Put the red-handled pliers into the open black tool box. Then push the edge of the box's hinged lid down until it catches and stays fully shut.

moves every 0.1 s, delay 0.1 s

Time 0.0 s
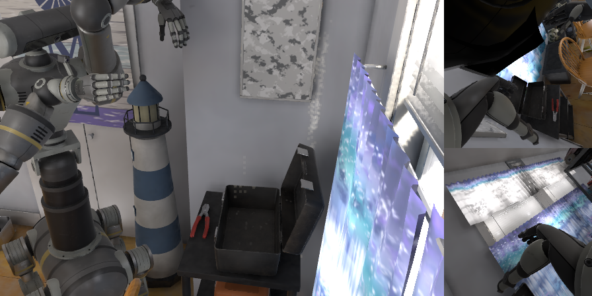C528 R435576477595501532531468410081t513490603i518589604m503590605r489590602l476588586e351632433 L455570548500600500443500582081t513510603i518411604m503411605r489410602l476412586e415540500

hold
L505496496502499500500
L512490489505498501500
L524485484508496501500
L536482485510494501500
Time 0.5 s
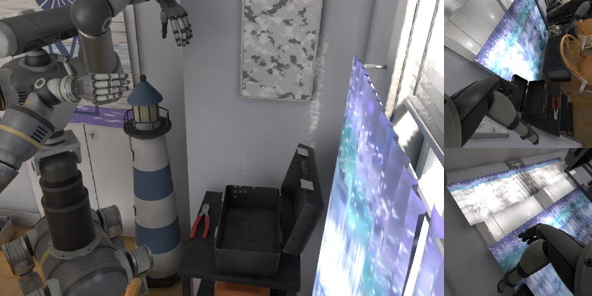C528 R435576477595501532531468410081t513490603i518589604m503590605r489590602l476588586e351632433 L460566545499600507440494580081t513510603i518411604m503411605r489410602l476412586e417544497

L545480491511491500500e529515497
L550478496511489498500e536516500
L552477498510488496500e543516505
L552477500508487496500e545517510
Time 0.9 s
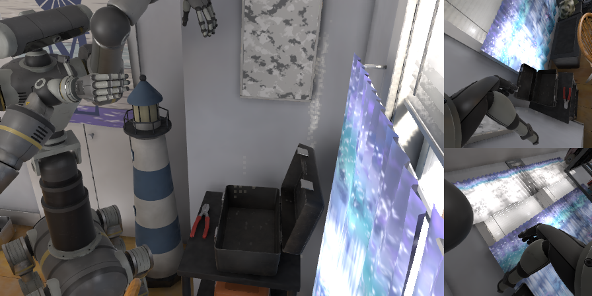C528 R435576477595501532531468410081t513490603i518589604m503590605r489590602l476588586e351632433 L481557542499597522429483568081t513510603i518411604m503411605r489410602l476412586e431551497

L551478498507485496500e543517513
L551479492506484495500e538516514
L551481488507485493500e530513513
L551485486508486492500e523509512
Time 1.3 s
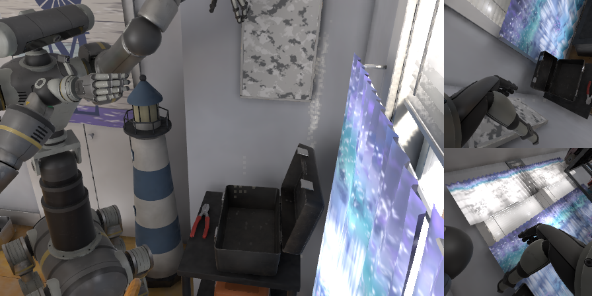C528 R435576477595501532531468410081t513490603i518589604m503590605r489590602l476588586e351633433 L503547540499595532414482549081t513510603i518411604m503410605r489410602l476412586e447557503

L553490486509487491500
L553497487511488492500
L552508487513490493500
L551519484515493493500
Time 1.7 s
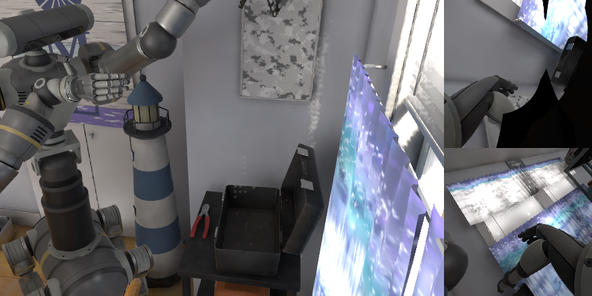C528 R435576477595501532531468410081t513490603i518589604m503590605r489590602l476588586e351632433 L525546535502588547406486530081t513510603i518411604m503410605r489410602l476412586e456561508

L546527483516495492500
L541532486517497490500
L534534489517499490500
L529535491518500491500
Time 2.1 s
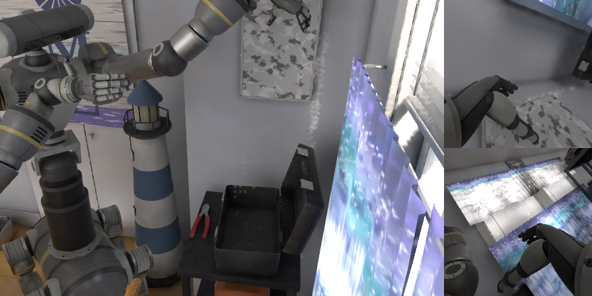C528 R435576477595501532531468410081t513490603i518589604m503590605r489590602l476588586e351632433 L544559529509573568403492522081t513510603i518411604m503410605r489410602l476412586e461576506

L522533493518500492500
L516531495518500493500
L511527496518500494500
L507523497519499495500
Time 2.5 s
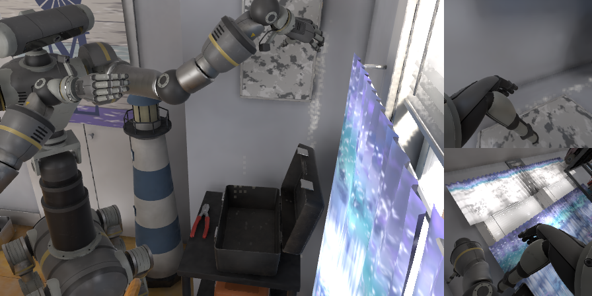C528 R435576477595501532531468410081t513490603i518589604m503590605r489590602l476588586e351632433 L551571527516551584402497521081t513510603i518411604m503410605r489410602l476412586e462595503

L503520498519498495500
L499519499519498496500
L496518499519497496500
L493516499519497496500e497539506
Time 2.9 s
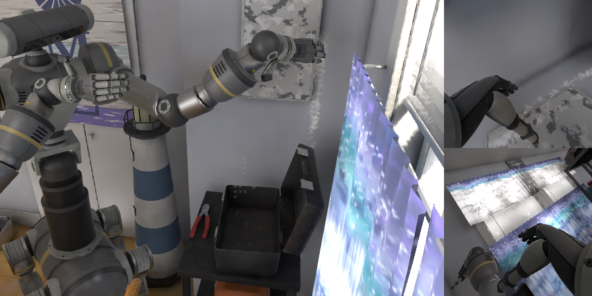C528 R435576477595501532531468410081t513490603i518589604m503590605r489590602l476588586e351632433 L552578527516525596401498517081t513510603i518411604m503410605r489410602l476412586e461611503

L491516499518496497500e496538508
L488517499518495497500
L485518500518494497500e495539514
L482520500519494497500e496542520
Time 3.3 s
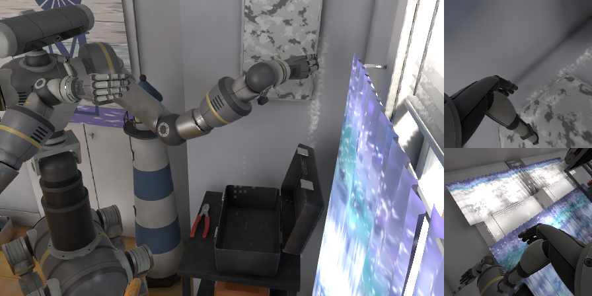C528 R435576477595501532531468410081t513490603i518589604m503590605r489590602l476588586e351632433 L546585526510497599400499510081t513510603i518411604m503410605r489410602l476412586e459628507

L479522501518494497500e493542521
L476525500518493497500e488541520
L472526500518492497500e487540524
L469528501518492498500e486539527
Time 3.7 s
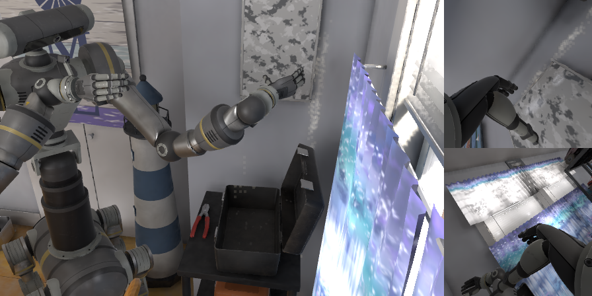C528 R435576477595501532531468410081t513490603i518589604m503590605r489590602l476588586e351632433 L536594526499470595400503500081t513510603i518411604m503410605r489410602l476412586e455645516

L467529502517492498500e484538530
L465529501517492497500e483535532
L464529499518493497500
L463529499518493498500
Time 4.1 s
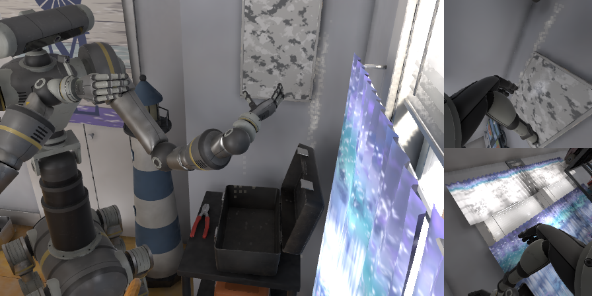C528 R435576477595501532531468410081t513490603i518589604m503590605r489590602l476588586e351632433 L521605526488447584401508491081t513510603i518411604m503410605r489410602l476412586e447661530

L463528498518492498500
L463526497518492497500
L463524496518493498500
L462523496518493498500
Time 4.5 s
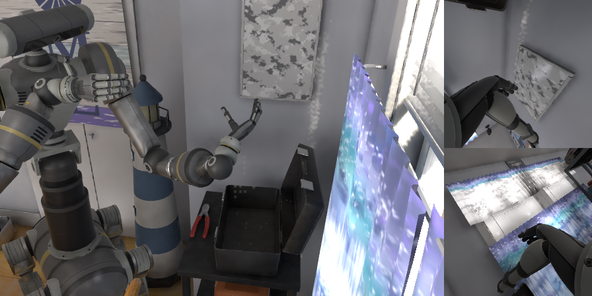C528 R435576477595501532531468410081t513490603i518589604m503590605r489590602l476588586e351632433 L504616525478427565402514483081t513510603i518411604m503410605r489410602l476412586e438671542

L463521494518493498500
L465520493518492498500
L466518492518493498500
L467516491518493498500
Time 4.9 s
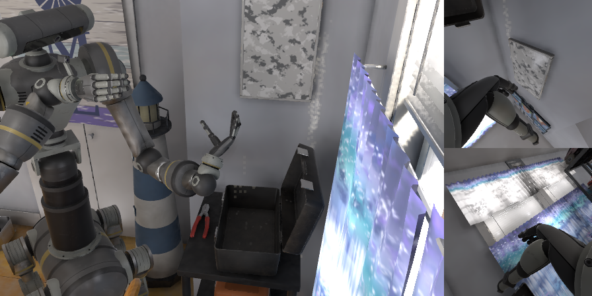C528 R435576477595501532531468410081t513490603i518589604m503590605r489590602l476588586e351632433 L488624521471414541405522478081t513510603i518411604m503410605r489410602l476412586e429677553

L468513490518493498500
L470513488518493499500
L471512486518493499500
L473510485518493499500
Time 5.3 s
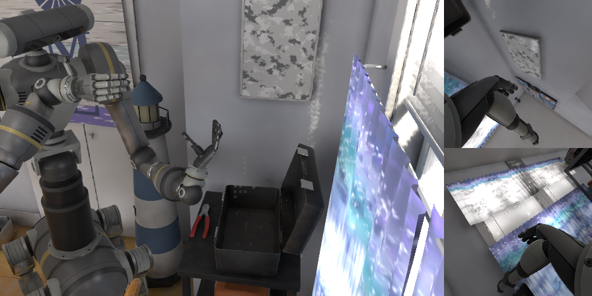C528 R435576477595501532531468410081t513490603i518589604m503590605r489590602l476588586e351632433 L475629515466407513408530476081t513510603i518411604m503410605r489410602l476412586e422679562

L475509485518493499500
L477509484518493499500
L480509482518493499500
L482508481518493500500
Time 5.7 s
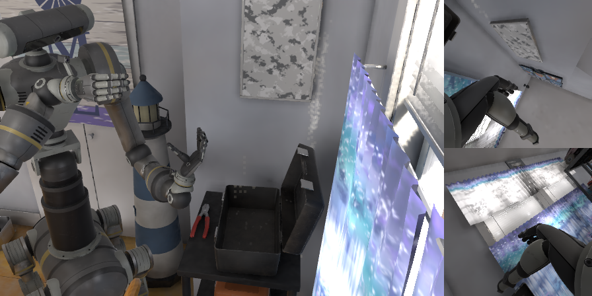C528 R435576477595501532531468410081t513490603i518589604m503590605r489590602l476588586e351632433 L465633507465407485411538475081t513510603i518411604m503410605r489410602l476412586e417679569

L484508481519494500500
L486509481519494500500
L489510481518493500500
L491510482517494500500
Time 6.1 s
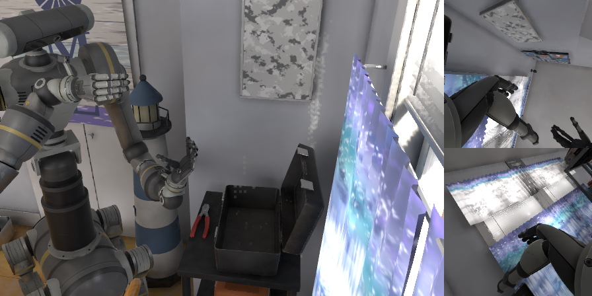C528 R435576477595501532531468410081t513490603i518589604m503590605r489590602l476588586e351632433 L459637498468415457413544478081t513510603i518411604m503410605r489410602l476412586e413679574

L494509484515495500500
L497507487512496500500
L498504492508497500500
L499502497
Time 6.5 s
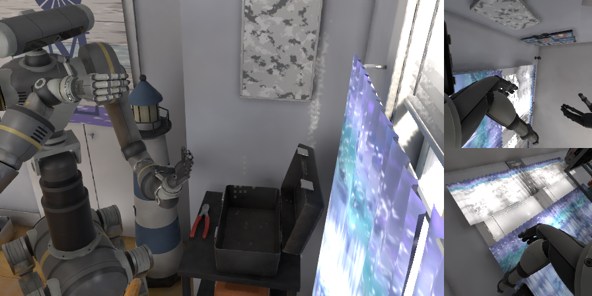C528 R435576477595501532531468410081t513490603i518589604m503590605r489590602l476588586e351632433 L457641492471424441414547481081t513510603i518411604m503410605r489410602l476412586e411679577

hold
hold
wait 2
Li501500500r500509501l500502501
Lm501500500r500536496l502520506
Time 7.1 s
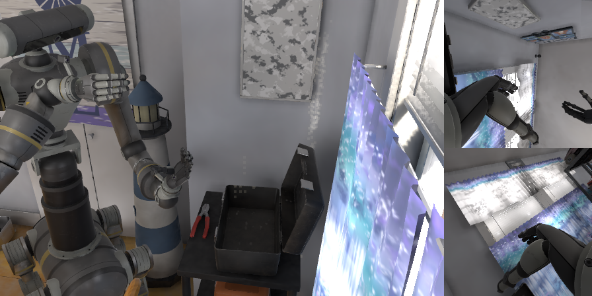C528 R435576477595501532531468410081t513490603i518589604m503590605r489590602l476588586e351632433 L457641492472425440414548481081t513510603i518411604m503410605r489412602l476413586e411679577

Li502500500m502500500r502554473l505545497
Lr502545457l506552474
Lr502522461l504534460
hold
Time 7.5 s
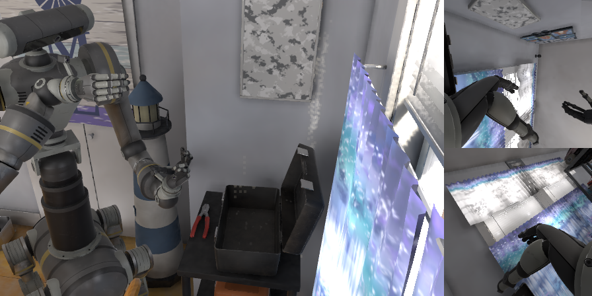C528 R435576477595501532531468410081t513490603i518589604m503590605r489590602l476588586e351632433 L457641492472425440414548481081t513510603i520411604m505411605r491467565l482468566e411679577

Ll500500486
Li500501501r500499496l500500496
L503501497503499501500t500497501i500506501m500504500l500500498
L508504493507497502500t500495501i500507501m500505500
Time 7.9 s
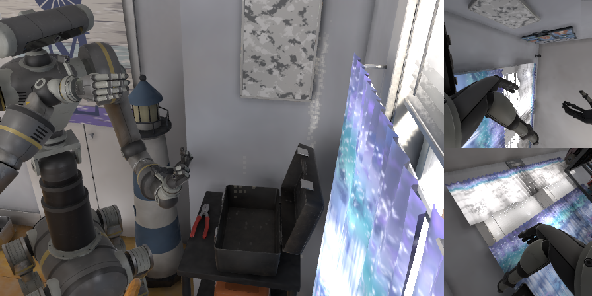C528 R435576477595501532531468410081t513490603i518589604m503590605r489590602l476588586e351632433 L458641491472426439414547481081t513510603i520413605m505411605r491466557l482468551e411679577

L513506489512494502500i500504500m500505500
L516508486515493503500t500496501i500499499m500505500
L518509485517492503500t500495500i500497498m500505500
L519509484518492503500i501497498m500504500
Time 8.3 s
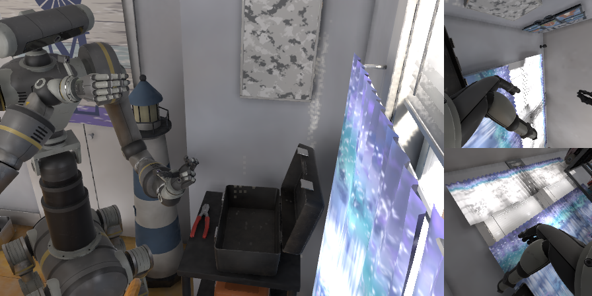C528 R435576477595501532531468410081t513490603i518589604m503590605r489590602l476588586e351633433 L464645485481439423414548483073t513504605i519421607m505418605r491466556l482467550e412679578

L519509484518492503500i501497498
L519509485518493503500i501497498
L520510486518493503500t500496500i500494498m500502500
L521509487518492503500t500487501i500499500m500507500r500500498l500500498
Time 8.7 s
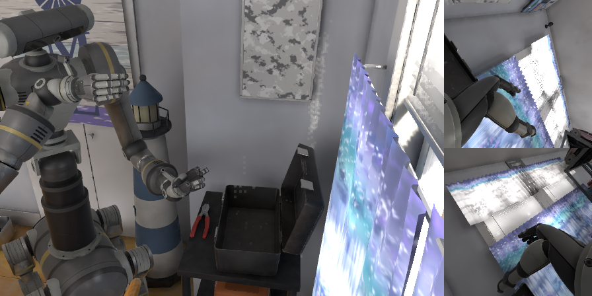C528 R435576477595501532531468410081t513490603i518589604m503590605r489590602l476588586e351632433 L473649478493461408414549486068t513501604i520421607m505420605r491466556l482467550e413679577

L521508488518492503500t500501500i500495498m501500500r500500499l501500500
L521508489518493504500t500504500i500497498m500498500
L521509491518494504500i500497498r500500501l500500501
L521508492518494504500i500498499
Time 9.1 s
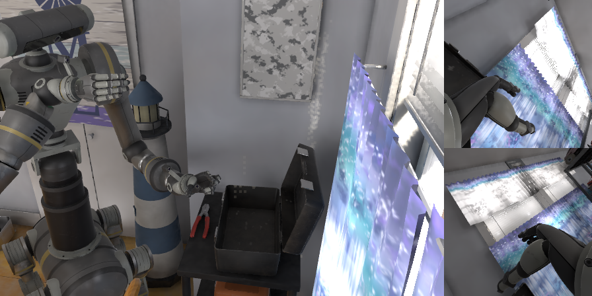C528 R435576477595501532531468410081t513490603i518589604m503590605r489590602l476588586e351633433 L482654473504486401412547490067t513500605i520420607m505421605r492466555l482467550e413679575

L521507494519494505500i500497499
L521507495519495505500i500497498
L520506498518495505500t500493501i500496499m500504500r500500499l501500499
L518506500518494506500t500481500i500502500m500510499r500500497l501500498
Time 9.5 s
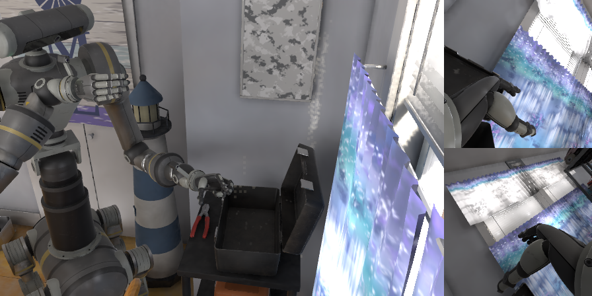C528 R435576477595501532531468410081t513490603i518589604m503590605r489590602l476588586e351632433 L492658471512514402410543495067t513500605i519421607m505421605r492466556l482467550e416679571

L515507503518494506500t501470498i500508501m500515499e506500492
L514507505518494506500t501474497i500510501l501500498e509499495
L512508509517494507500t500516499i501493497m500491500r500500502l500500501
L509508511517493508500i501490498m500487501r500500502
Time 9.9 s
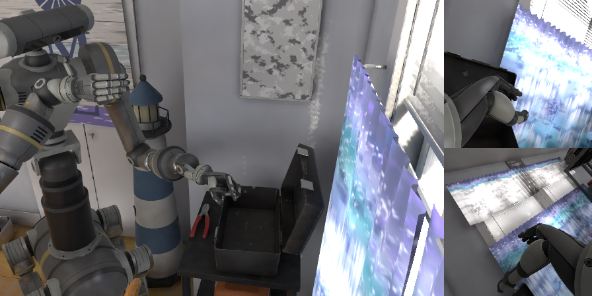C528 R435576477595501532531468410081t513490603i518589604m503590605r489590602l476588586e351633433 L498662474518540410407535498032t513476604i519430609m505433605r492466553l483467548e419679568

L506509513517493508500i501489497
L503510516516493509500i500497498r500500501l500500501
L501511520515493510500
L498512522515493511500
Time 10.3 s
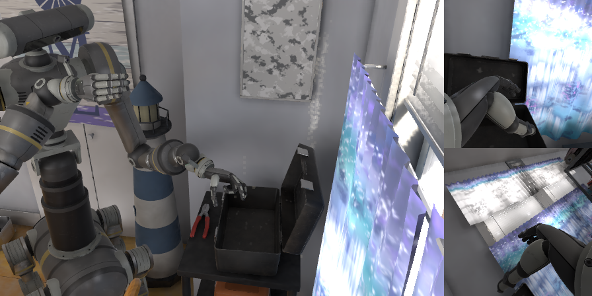C528 R435576477595501532531468410081t513490603i518589604m503590605r489590602l476588586e351633433 L500666481519562424403524495067t513500604i520421605m505421605r492466555l482467550e420679566

L495514525514494513500
L493515529513494514500
L492514531511495514500e503498512
L492513530510496513500e504497514
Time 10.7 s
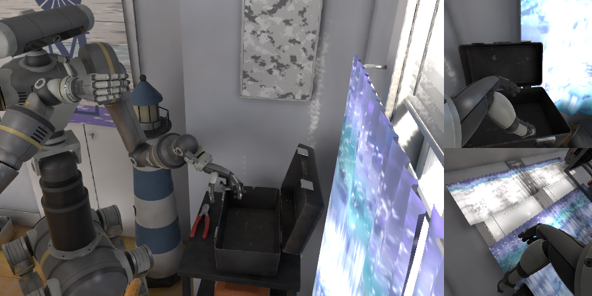C528 R435576477595501532531468410081t513490603i518589604m503590605r489590602l476588586e351633433 L497673493512578439401506489068t513501604i520421605m505421605r492466556l482467550e421679569

L493511525508498511500
L495508519506499508500
L497505511504500505500
L499502505
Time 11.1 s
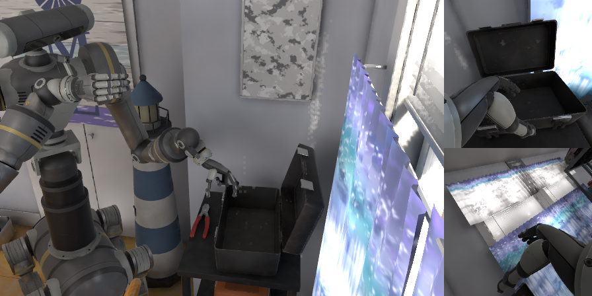C528 R435576477595501532531468410081t513490603i518589604m503590605r489590602l476588586e351633433 L494677502503585447401495487068t513501604i520421605m505421605r492466556l482467550e422678573

hold
hold
L499501500
L494504503501502499500
L486509508502504498500
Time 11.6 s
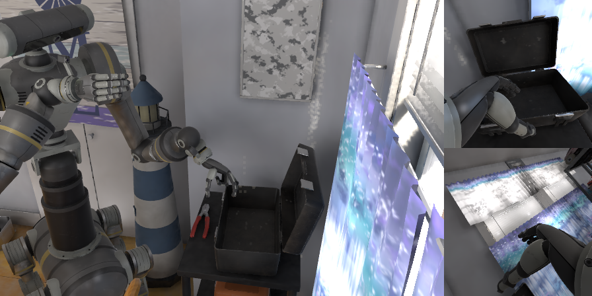C528 R435576477595501532531468410081t513490603i518589604m503590605r489590602l476588586e351633433 L494677503502585447401495487068t513501604i520421605m505421605r492466556l482467550e421678575

L476514514503506497500
L470518518504508497500
L470524519505509497500
L473530517505509496500
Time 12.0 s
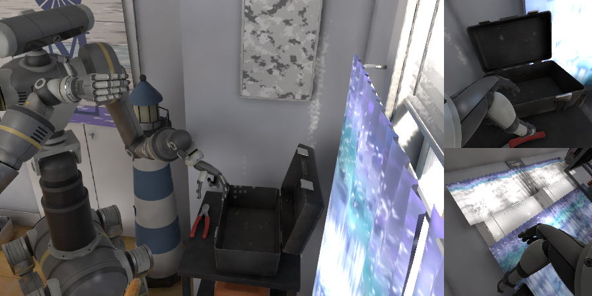C528 R435576477595501532531468410081t513490603i518589604m503590605r489590602l476588586e351633433 L483684509501587451400499497068t513501604i520421605m505421605r492466556l482467550e409676587

L483535514504508497500
L493538510503507498500
L499537506502505498500e495494513
L501533504502504498500
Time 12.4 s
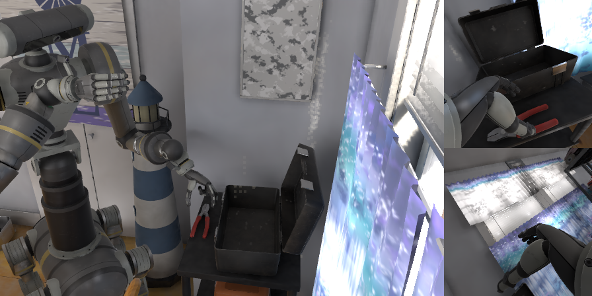C528 R435576477595501532531468410081t513490603i518589604m503590605r489590602l476588586e351633433 L477699515499590456400503508068t513501604i520421605m505421605r492466556l482467550e402673596

L502528503
L502524501
L501520500
L501516499
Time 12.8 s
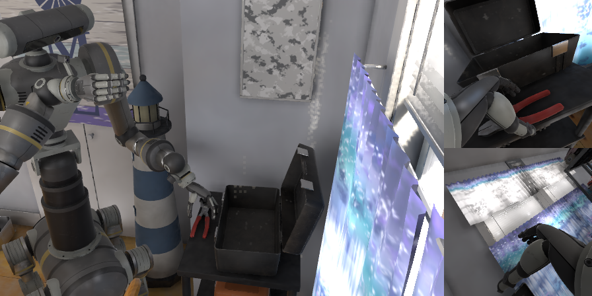C528 R435576477595501532531468410081t513490603i518589604m503590605r489590602l476588586e351633433 L478711515500591458401505511068t513501604i520421605m505421605r492466556l482467550e401673596

L501509500
L500503500
Lm500499500
hold
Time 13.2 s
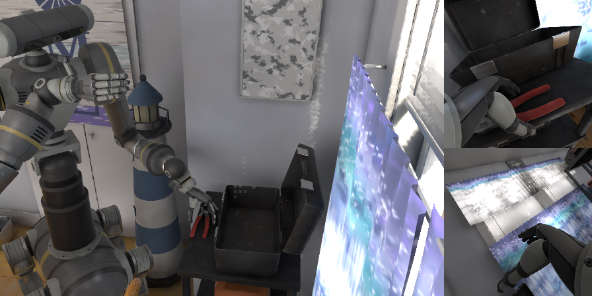C528 R435576477595501532531468410081t513490603i518589604m503590605r489590602l476588586e351633433 L478714515500591457401505511068t513501604i520421605m506420605r492466556l482467550e401673595

Lt500497500i500503500m500502500
Lt500493500i500506500m500506500
Lt500490500i500509500m500509500
Lt500489500i500510500m499512500
Lt500489500i500511500m499512500
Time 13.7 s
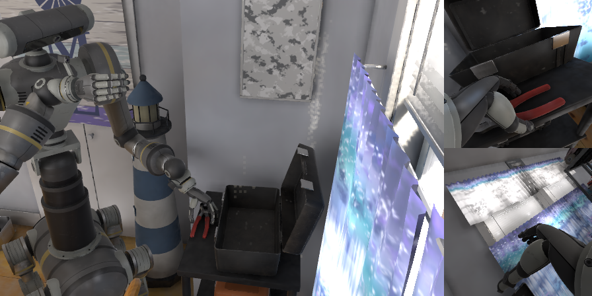C528 R435576477595501532531468410081t513490603i518589604m503590605r489590602l476588586e351633433 L478714515500591457401505511052t513492604i520429605m506427605r492466556l482467550e401673595

Lt500501500i500511500m499512500
Li500499500m500512500
Lt500493500i500502500m500502500
Lt501476497i499506499m499504498r500500498l500500498
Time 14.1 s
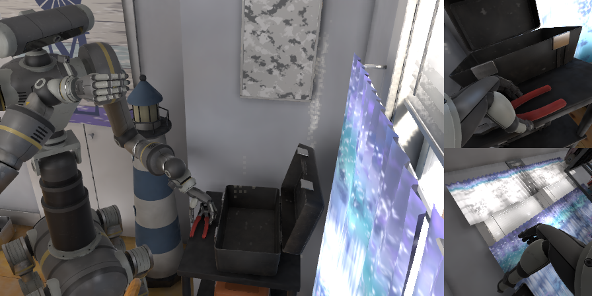C528 R435576477595501532531468410081t513490603i518589604m503590605r489590602l476588586e351633433 L478713515500590457401505511048t513494604i520433605m506435606r492466556l482467550e401673595

Lt502465493i499514498m499509497l501500498
Lt503466491i499515497m499512496r500500497
Lt503466491i499517497m499515496l501500498
Lt503467491r500500498
L501501500r500500498l500500498
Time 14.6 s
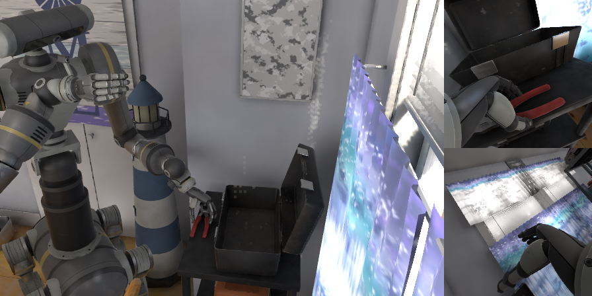C528 R435576477595501532531468410081t513490603i518589604m503590605r489590602l476588586e351633433 L478713515500590457401505511044t513489605i520433605m505433605r492466552l483467547e401673595

L501500500r500500498l500500498
L501494500501500500500
L501486500r500500498l500499498
L501476499
L500468500t502469491m500517495r500499498l500499498
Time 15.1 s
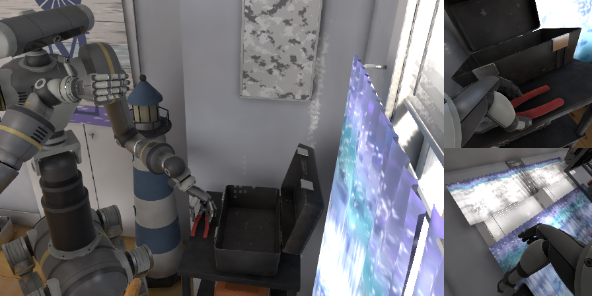C528 R435576477595501532531468410081t513490603i518589604m503590605r489590602l476588586e351633433 L478710515500591458401505511041t513488604i520436605m504432605r492467550l482467545e402673596

L500459500
L501453499
L506453495e524499498
L512458492m501517495r500499499l500499499e530500493
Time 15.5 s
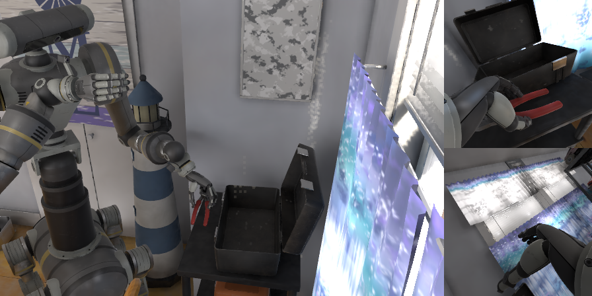C528 R435576477595501532531468410081t513490603i518589604m503590605r489590602l476588586e351632433 L478692515500591458401505511041t513488604i520436605m504432605r492466548l482466543e408672596

L517469489499499500500e530502487
L517480488
L511491492500499500500
Lr499499499
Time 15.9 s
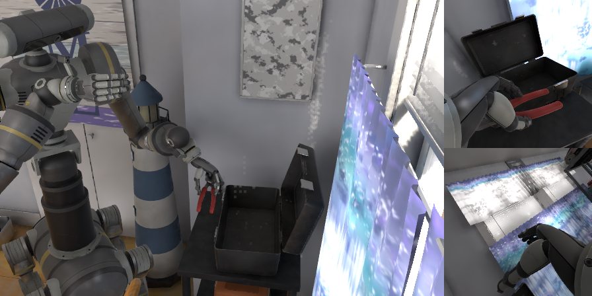C528 R435576477595501532531468410081t513490603i518589604m503590605r489590602l476588586e351633433 L485681511500591457401505510041t513488604i521436605m505432605r492465547l482465543e418673591

hold
hold
hold
hold
L507499494500499500500
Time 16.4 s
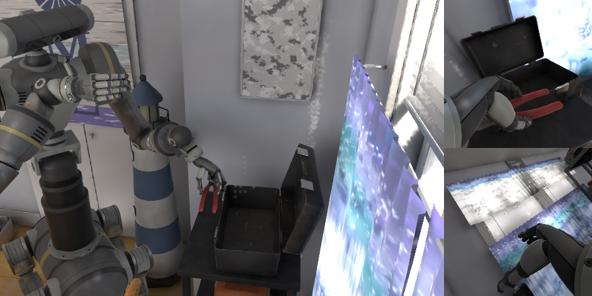C528 R435576477595501532531468410081t513490603i518589604m503590605r489590602l476588586e351633433 L485681510500591458401505510041t513488604i521436605m505432605r491464547l482465542e419673591

L516499488
L526500481500498500500
L533500477500497500500
L538499473500497500500
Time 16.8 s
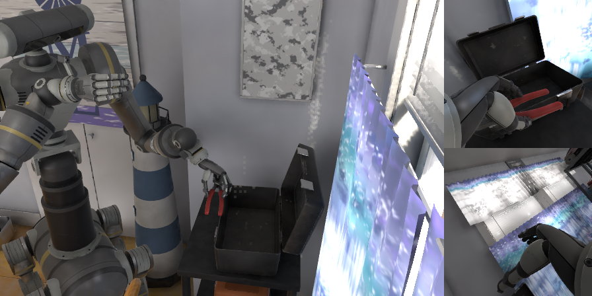C528 R435576477595501532531468410081t513490603i518589604m503590605r489590602l476588586e351633433 L493681504501591458400505507041t513488604i521436605m505432605r491464547l482465542e427674582

L540499471500497500500
L541501471500496500500
L540504472500496500500
L534513476499497499500
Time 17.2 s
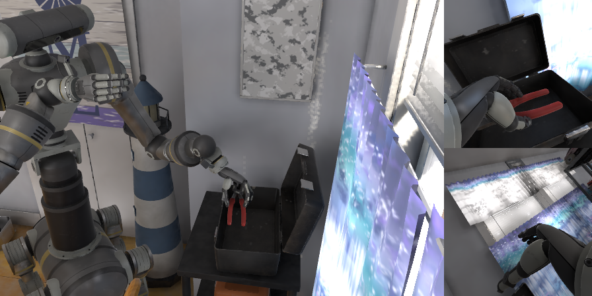C528 R435576477595501532530468410081t513490603i518589604m503590605r489590602l476588586e351633433 L510681492503591458400504502041t513488604i521436605m505432605r491464547l482465542e439672566

L525525482499498499500e510496482
L514535490
L506539496500499500500
L500539499
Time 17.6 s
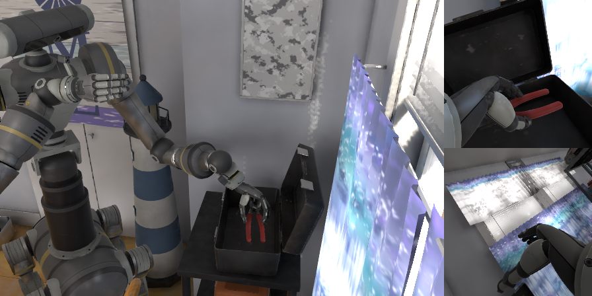C528 R435576477595501532531468410081t513490603i518589604m503590605r489590602l476588586e351633433 L520693485504590458400505500041t513488604i521436605m505432605r491464547l482465542e441672560

L499535500
L499529501
L499523501
L500518501
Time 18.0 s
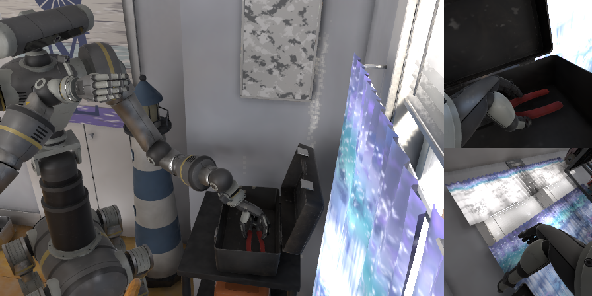C528 R435576477595501532531468410081t513490603i518589604m503590605r489590602l476588586e351633433 L520707485504590458400504499041t513488604i521436605m505432605r491464547l482465542e438673559

L500515500
L500509500
hold
Lt504469491i497514497
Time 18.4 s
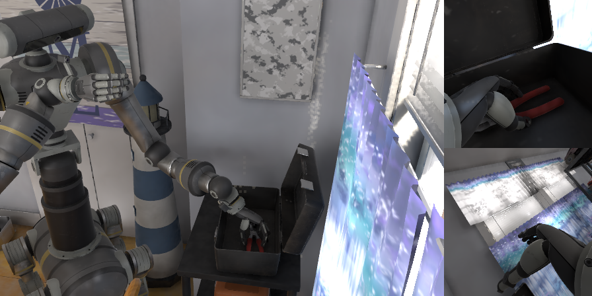C528 R435576477595501532531468410081t513490603i518589604m503590605r489590602l476588586e351633433 L520712485505590457400505499041t512488604i521436605m506432605r491464547l482465542e437673559

hold
Lt503476495i498511498m500513497
Lt501492499i499504499m500505499
L500501500t500501500i501500500m500499500
Li500499500
L500498500i500499500m500499500
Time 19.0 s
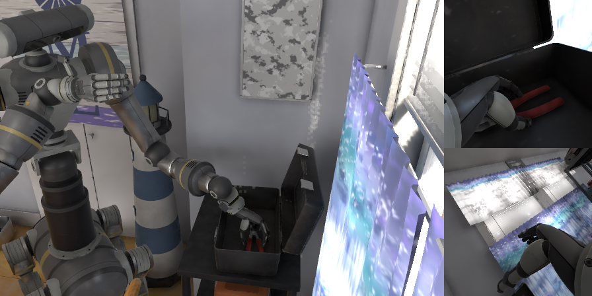C528 R435576477595501532531468410081t513490603i518589604m503590605r489590602l476588586e351633433 L520712485505590457400505499044t513490604i521436605m506431606r491464547l482465542e437673559

L499489500t500500499i500498500m500499500
L500479500t500503500i500496500m500497500
L501469500t500507500i500493500m500494500r500501502l500501502
L502464500500500499500t500508500i499491500m500491499r500501503l500501503
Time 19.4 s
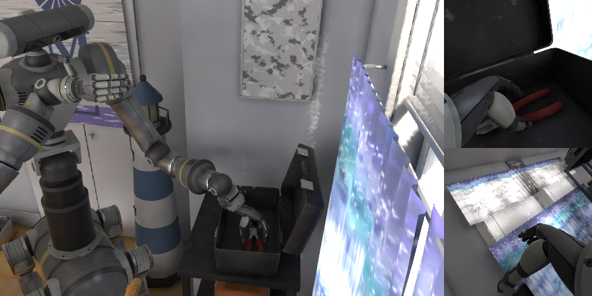C528 R435576477595501532531468410081t513490603i518589604m503590605r489590602l476588586e351633433 L520706485505590458400505499048t513491604i521433605m506429606r491464547l482465542e438673560

L504460500500498496500t500509500i499490500m500490500r501503504l501502505e508495502
L507457499500497494500t500509500i499489500m500489500r500501505l500500503
L511453499500495490500t500510500i500489500m500489500l500500502
L514451499500494487500t500510499i500492500r500500502l500500501
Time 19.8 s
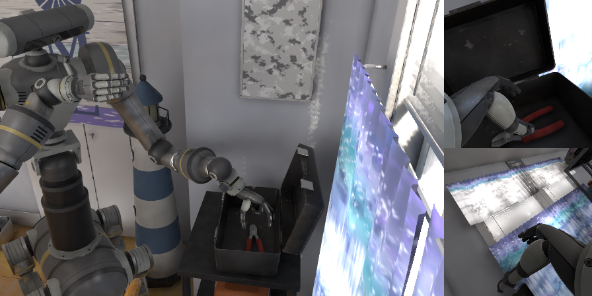C528 R435576477595501532531468410081t513490603i518589604m503590605r489590602l476588586e351632433 L522688485512590458401511496071t512502604i520420605m506417606r492467552l482467547e441671559

L515450499500493486500i500495500r500500502l500500501
L516449499500493486500i500496499l500500501
L516450499500493486500r500500502l500500501e513492489
L516450499500493485500l501500501e514491489
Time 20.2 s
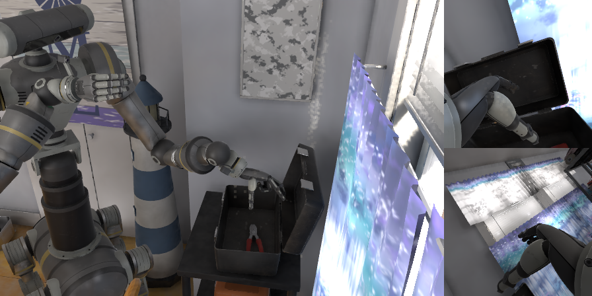C528 R435576477595501532531468410081t513490603i518589604m503590605r489590602l476588586e351633433 L530666485534585460406531486081t512510603i520412605m506411605r492466554l481466548e446668554

L518451499500493486500e515489487
L522454499500493487500l501500501
L533467498
L543483497500499499500
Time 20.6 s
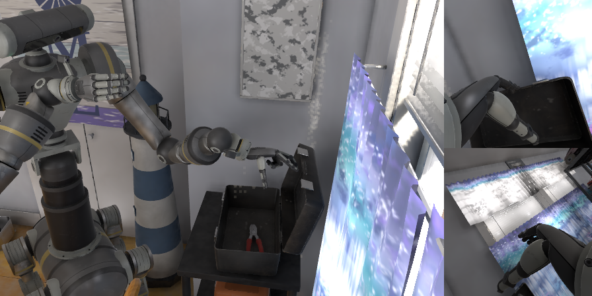C528 R435576477595501532531468410081t513490603i518589604m503590605r489590602l476588586e351633433 L539646485554576464416549477081t512510603i520412605m506411605r492467555l482467549e453662548

L546498497500502504500l500501501
L541508497500503506500
L530509498500503506500
L520507499499502504500
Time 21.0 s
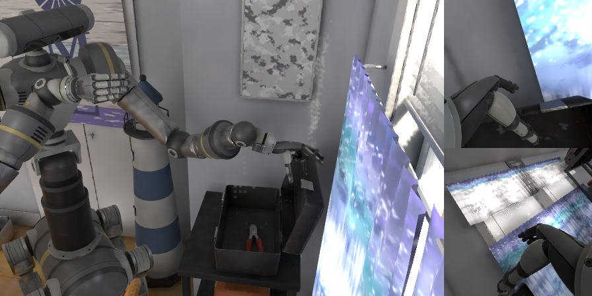C528 R435576477595501532531468410081t513490603i518589604m503590605r489590602l476588586e351633433 L558646483547580463412543480081t512510603i520412605m506411605r492467555l482467550e462653543

L510504499500501502500
hold
L500500500
hold
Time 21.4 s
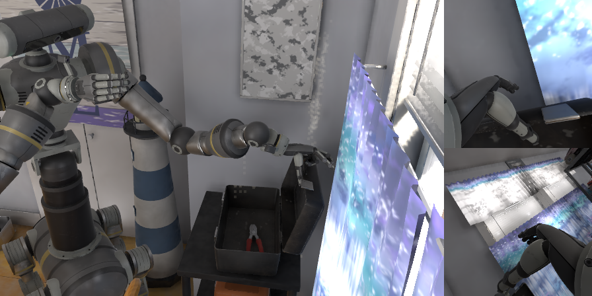C528 R435576477595501532531468410081t513490603i518589604m503590605r489590602l476588586e351633433 L561647483546581463411541481081t512510603i520412605m506411605r492467555l482467550e463651542

hold
Lr500500501
Li499499499m499499500r500501512l501501503
Li498499499m498499500r499491533l501499522
Lr496463545l497480539
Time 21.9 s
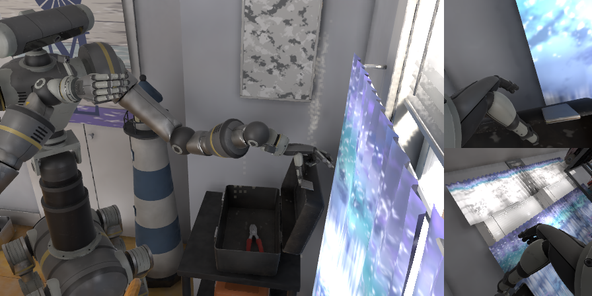C528 R435576477595501532531468410081t513490603i518589604m503590605r489590602l476588586e351633433 L561647483546581463411541481081t512510603i519414605m505410605r492468569l483469556e463651542

Lr498443534l492452534
Lm499500500r499456515l492445514
Lr501478501l497462497
Lr500491498
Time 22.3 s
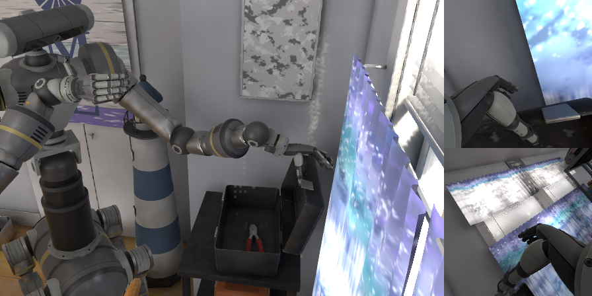C528 R435576477595501532531468410081t513490603i518589604m503590605r489590602l476588586e351633433 L561647483546581463411541481081t512510603i518415605m503410605r489416603l476417588e463651542

L500501500r500494499l501495498
L498507500503501501500
L496514501506501502500
L495519502509501503500
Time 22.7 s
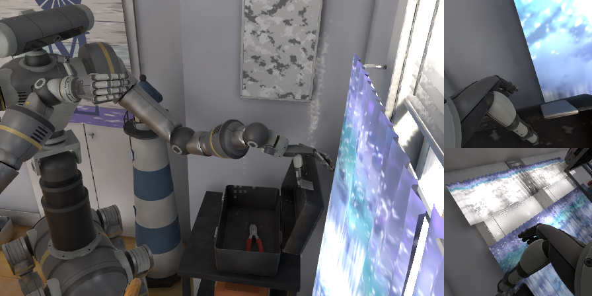C528 R435576477595501532531468410081t513490603i518589604m503590605r489590602l476588586e351633433 L560650483544583466410541483081t512510603i518415605m503410605r489410602l477413586e463652543

L493520502510502503500
L486513502508501502500
L478505503506500500500e494510511
L470496503
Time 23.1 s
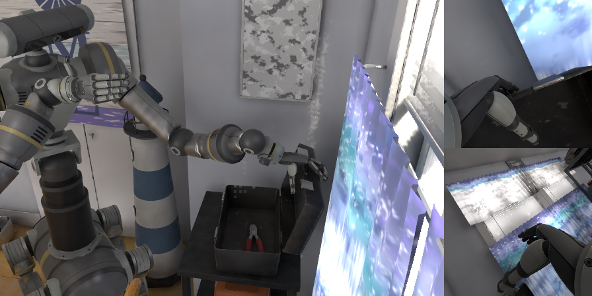C528 R435576477595501532531468410081t513490603i518589604m503590605r489590602l476588586e351633433 L554655485542587476409541489081t512510603i518414605m503410605r490409602l477413586e461654545

L465492504502500499500i500496499
L459493505503500499500i499498499
L454497505505499499500r499504501l499499499
L450502505506499497500r499505501
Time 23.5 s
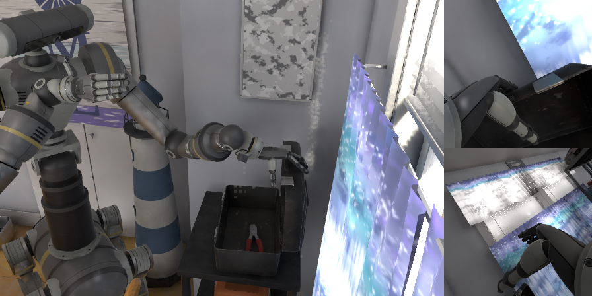C528 R435576477595501532531468410081t513490603i518589604m503590605r489590602l476588586e351633433 L538651487545587480411544491081t512510603i518410604m503410605r490406601l477413586e455661551

L449508505507498494500r499506502l498498499
L453515505507498490500
L458520504506498487500i499500500r500504501e474518521
L465522504506498485500i499500500r500501500l500499500e476515522
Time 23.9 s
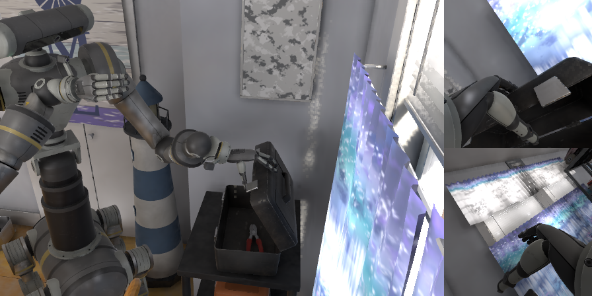C528 R435576477595501532531468410081t513490603i518589604m503590605r489590602l476588586e351633433 L518656489558581490418557494081t512510603i517413605m503410605r489412603l476411585e445669559

L470521504505498484500i500498499r500498499e477512520
L474522504505498483500e478509519
L476524504505499483500e481507517
L479525503504500484500e484506516
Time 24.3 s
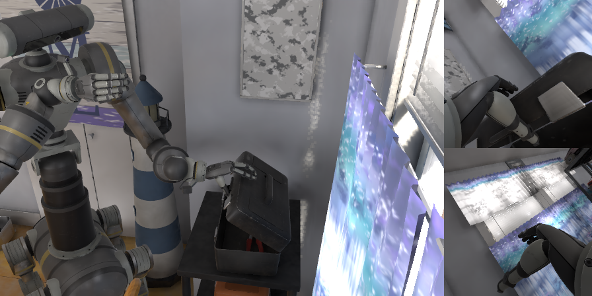C528 R435576477595501532531468410081t513490603i518589604m503590605r489590602l476588586e351632433 L507665491576565497435576497081t513512603i517414605m503410605r489410602l476412585e436673567

L481525503503500486500
L480523503503500491500t500498501
L478522503502500498500
L479521503501500505500t500497501
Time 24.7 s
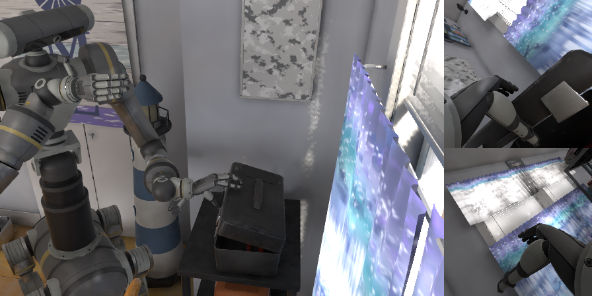C528 R435576477595501532531468410081t513490603i518589604m503590605r489590602l476588586e351633433 L498675493584554499446584501081t513513602i517414605m503410605r489410602l476411585e429676571

L482519502500499509500
L484520502500500510500
L487521501500500509500t500501500
L492520501500500506500
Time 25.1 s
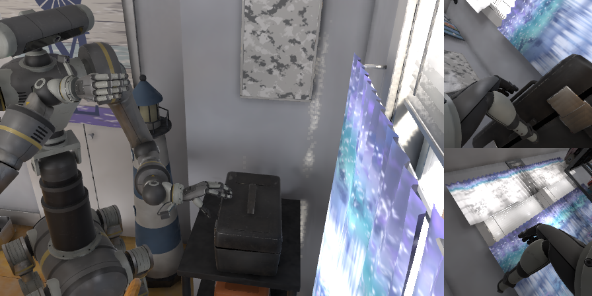C528 R435576477595501532531468410081t513490603i518589604m503590605r489590602l476588586e351633433 L491684494576565499435576500081t513510604i517414605m503410605r489410602l476411585e423677572

L496518500500500503500
L498518500e500500501
L498520500
L500521501501500502500i501502501m500505501
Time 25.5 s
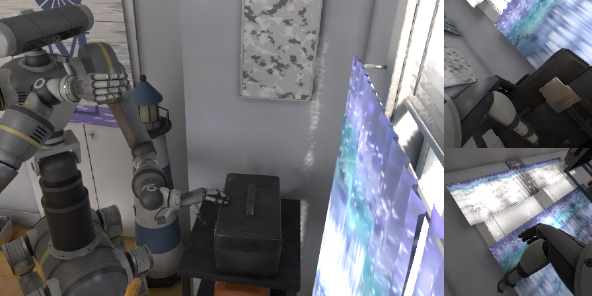C528 R435576477595501532531468410081t513490603i518589604m503590605r489590602l476588586e351633433 L489689494576565499435576500081t513511603i517406602m503404604r489406601l476411585e422678572

L500523501i501506502m501508502r501504502
L501521501i501510504m501512503r501507503
Li501515506m500517505
Li501518507m500520505r500512505
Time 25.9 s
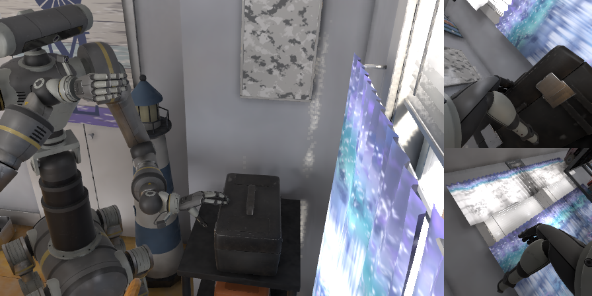C528 R434576477595501532530468410081t513490603i518589604m503590605r489590602l476588586e351633433 L489691494578563499437578500081t513511603i518400599m504398601r490400598l476411585e422678572

L501517500i500520508m500522505r500514505
L501516500i500522508m500525505r500516505
L501508500i500524508m500527505r500517506
L501498500i500526508m500528505r500519506
L500488500i500524507m500527504r501518505
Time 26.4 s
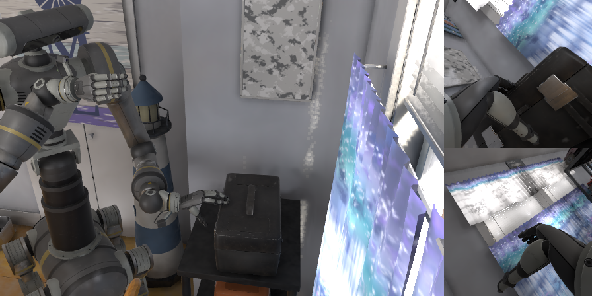C528 R435576477595501532531468410081t513490603i518589604m503590605r489590602l476588586e351633433 L490688494577564500436577500081t513511603i518409604m503408605r489409602l476411585e422678572

L499478500i500520505m500523502
L495470501e503498501
L491463501i501504500m500503500r500494498e503498499
L483460502i500487497m500486499r499489497e499500498
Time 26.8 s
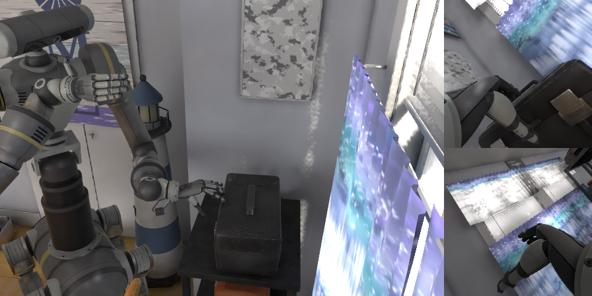C528 R435576477595501532531468410081t513490603i518589604m503590605r489590602l476588586e351632433 L488676494575567500433575501069t513511603i518429608m503430607r490421605l476411585e423678572

L476461503i500483496m500483499r499489497e495502496
L476464503i500483496m500485498
L479469502
L484477502
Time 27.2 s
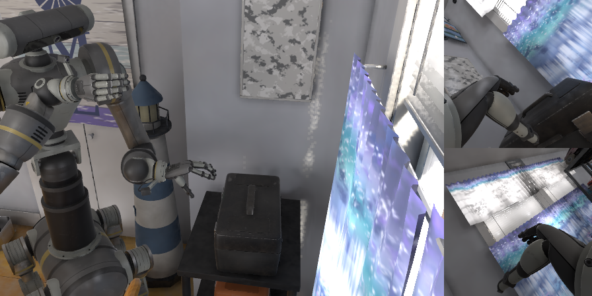C528 R435576477595501532531468410081t513490603i518589604m503590605r489590602l476588586e351633433 L478661495574567499433574501081t513511603i518414605m503412605r489410602l476411585e421679570

L489485501
L495492500
hold
hold
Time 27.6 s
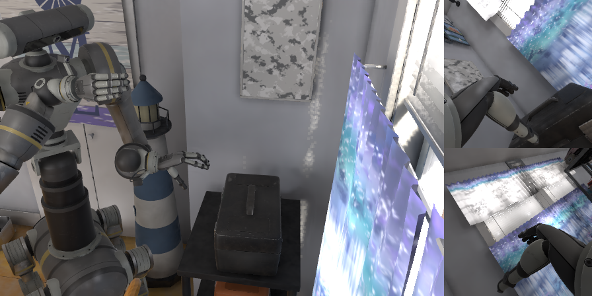C528 R435576477595501532531468410081t513490603i518589604m503590605r489590602l476588586e351633433 L475656495574567499433574501081t513511603i518412605m503411605r489410602l476411585e420679568

hold
hold
hold
hold
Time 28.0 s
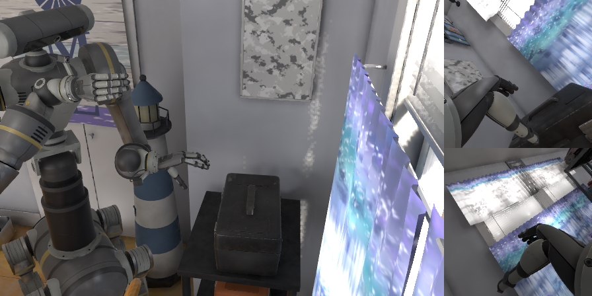C528 R435576477595501532531468410081t513490603i518589604m503590605r489590602l476588586e351633433 L475656495574567500433574501081t513511603i518412605m503411605r489410602l476411585e420679568

hold
hold
hold
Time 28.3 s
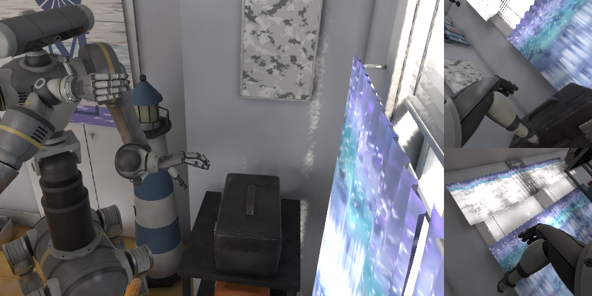C528 R435576477595501532531468410081t513490603i518589604m503590605r489590602l476588586e351633433 L475656495574567500433574501081t513511603i518412605m503411605r489410602l476411585e420679568

hold
hold
hold
hold
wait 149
done
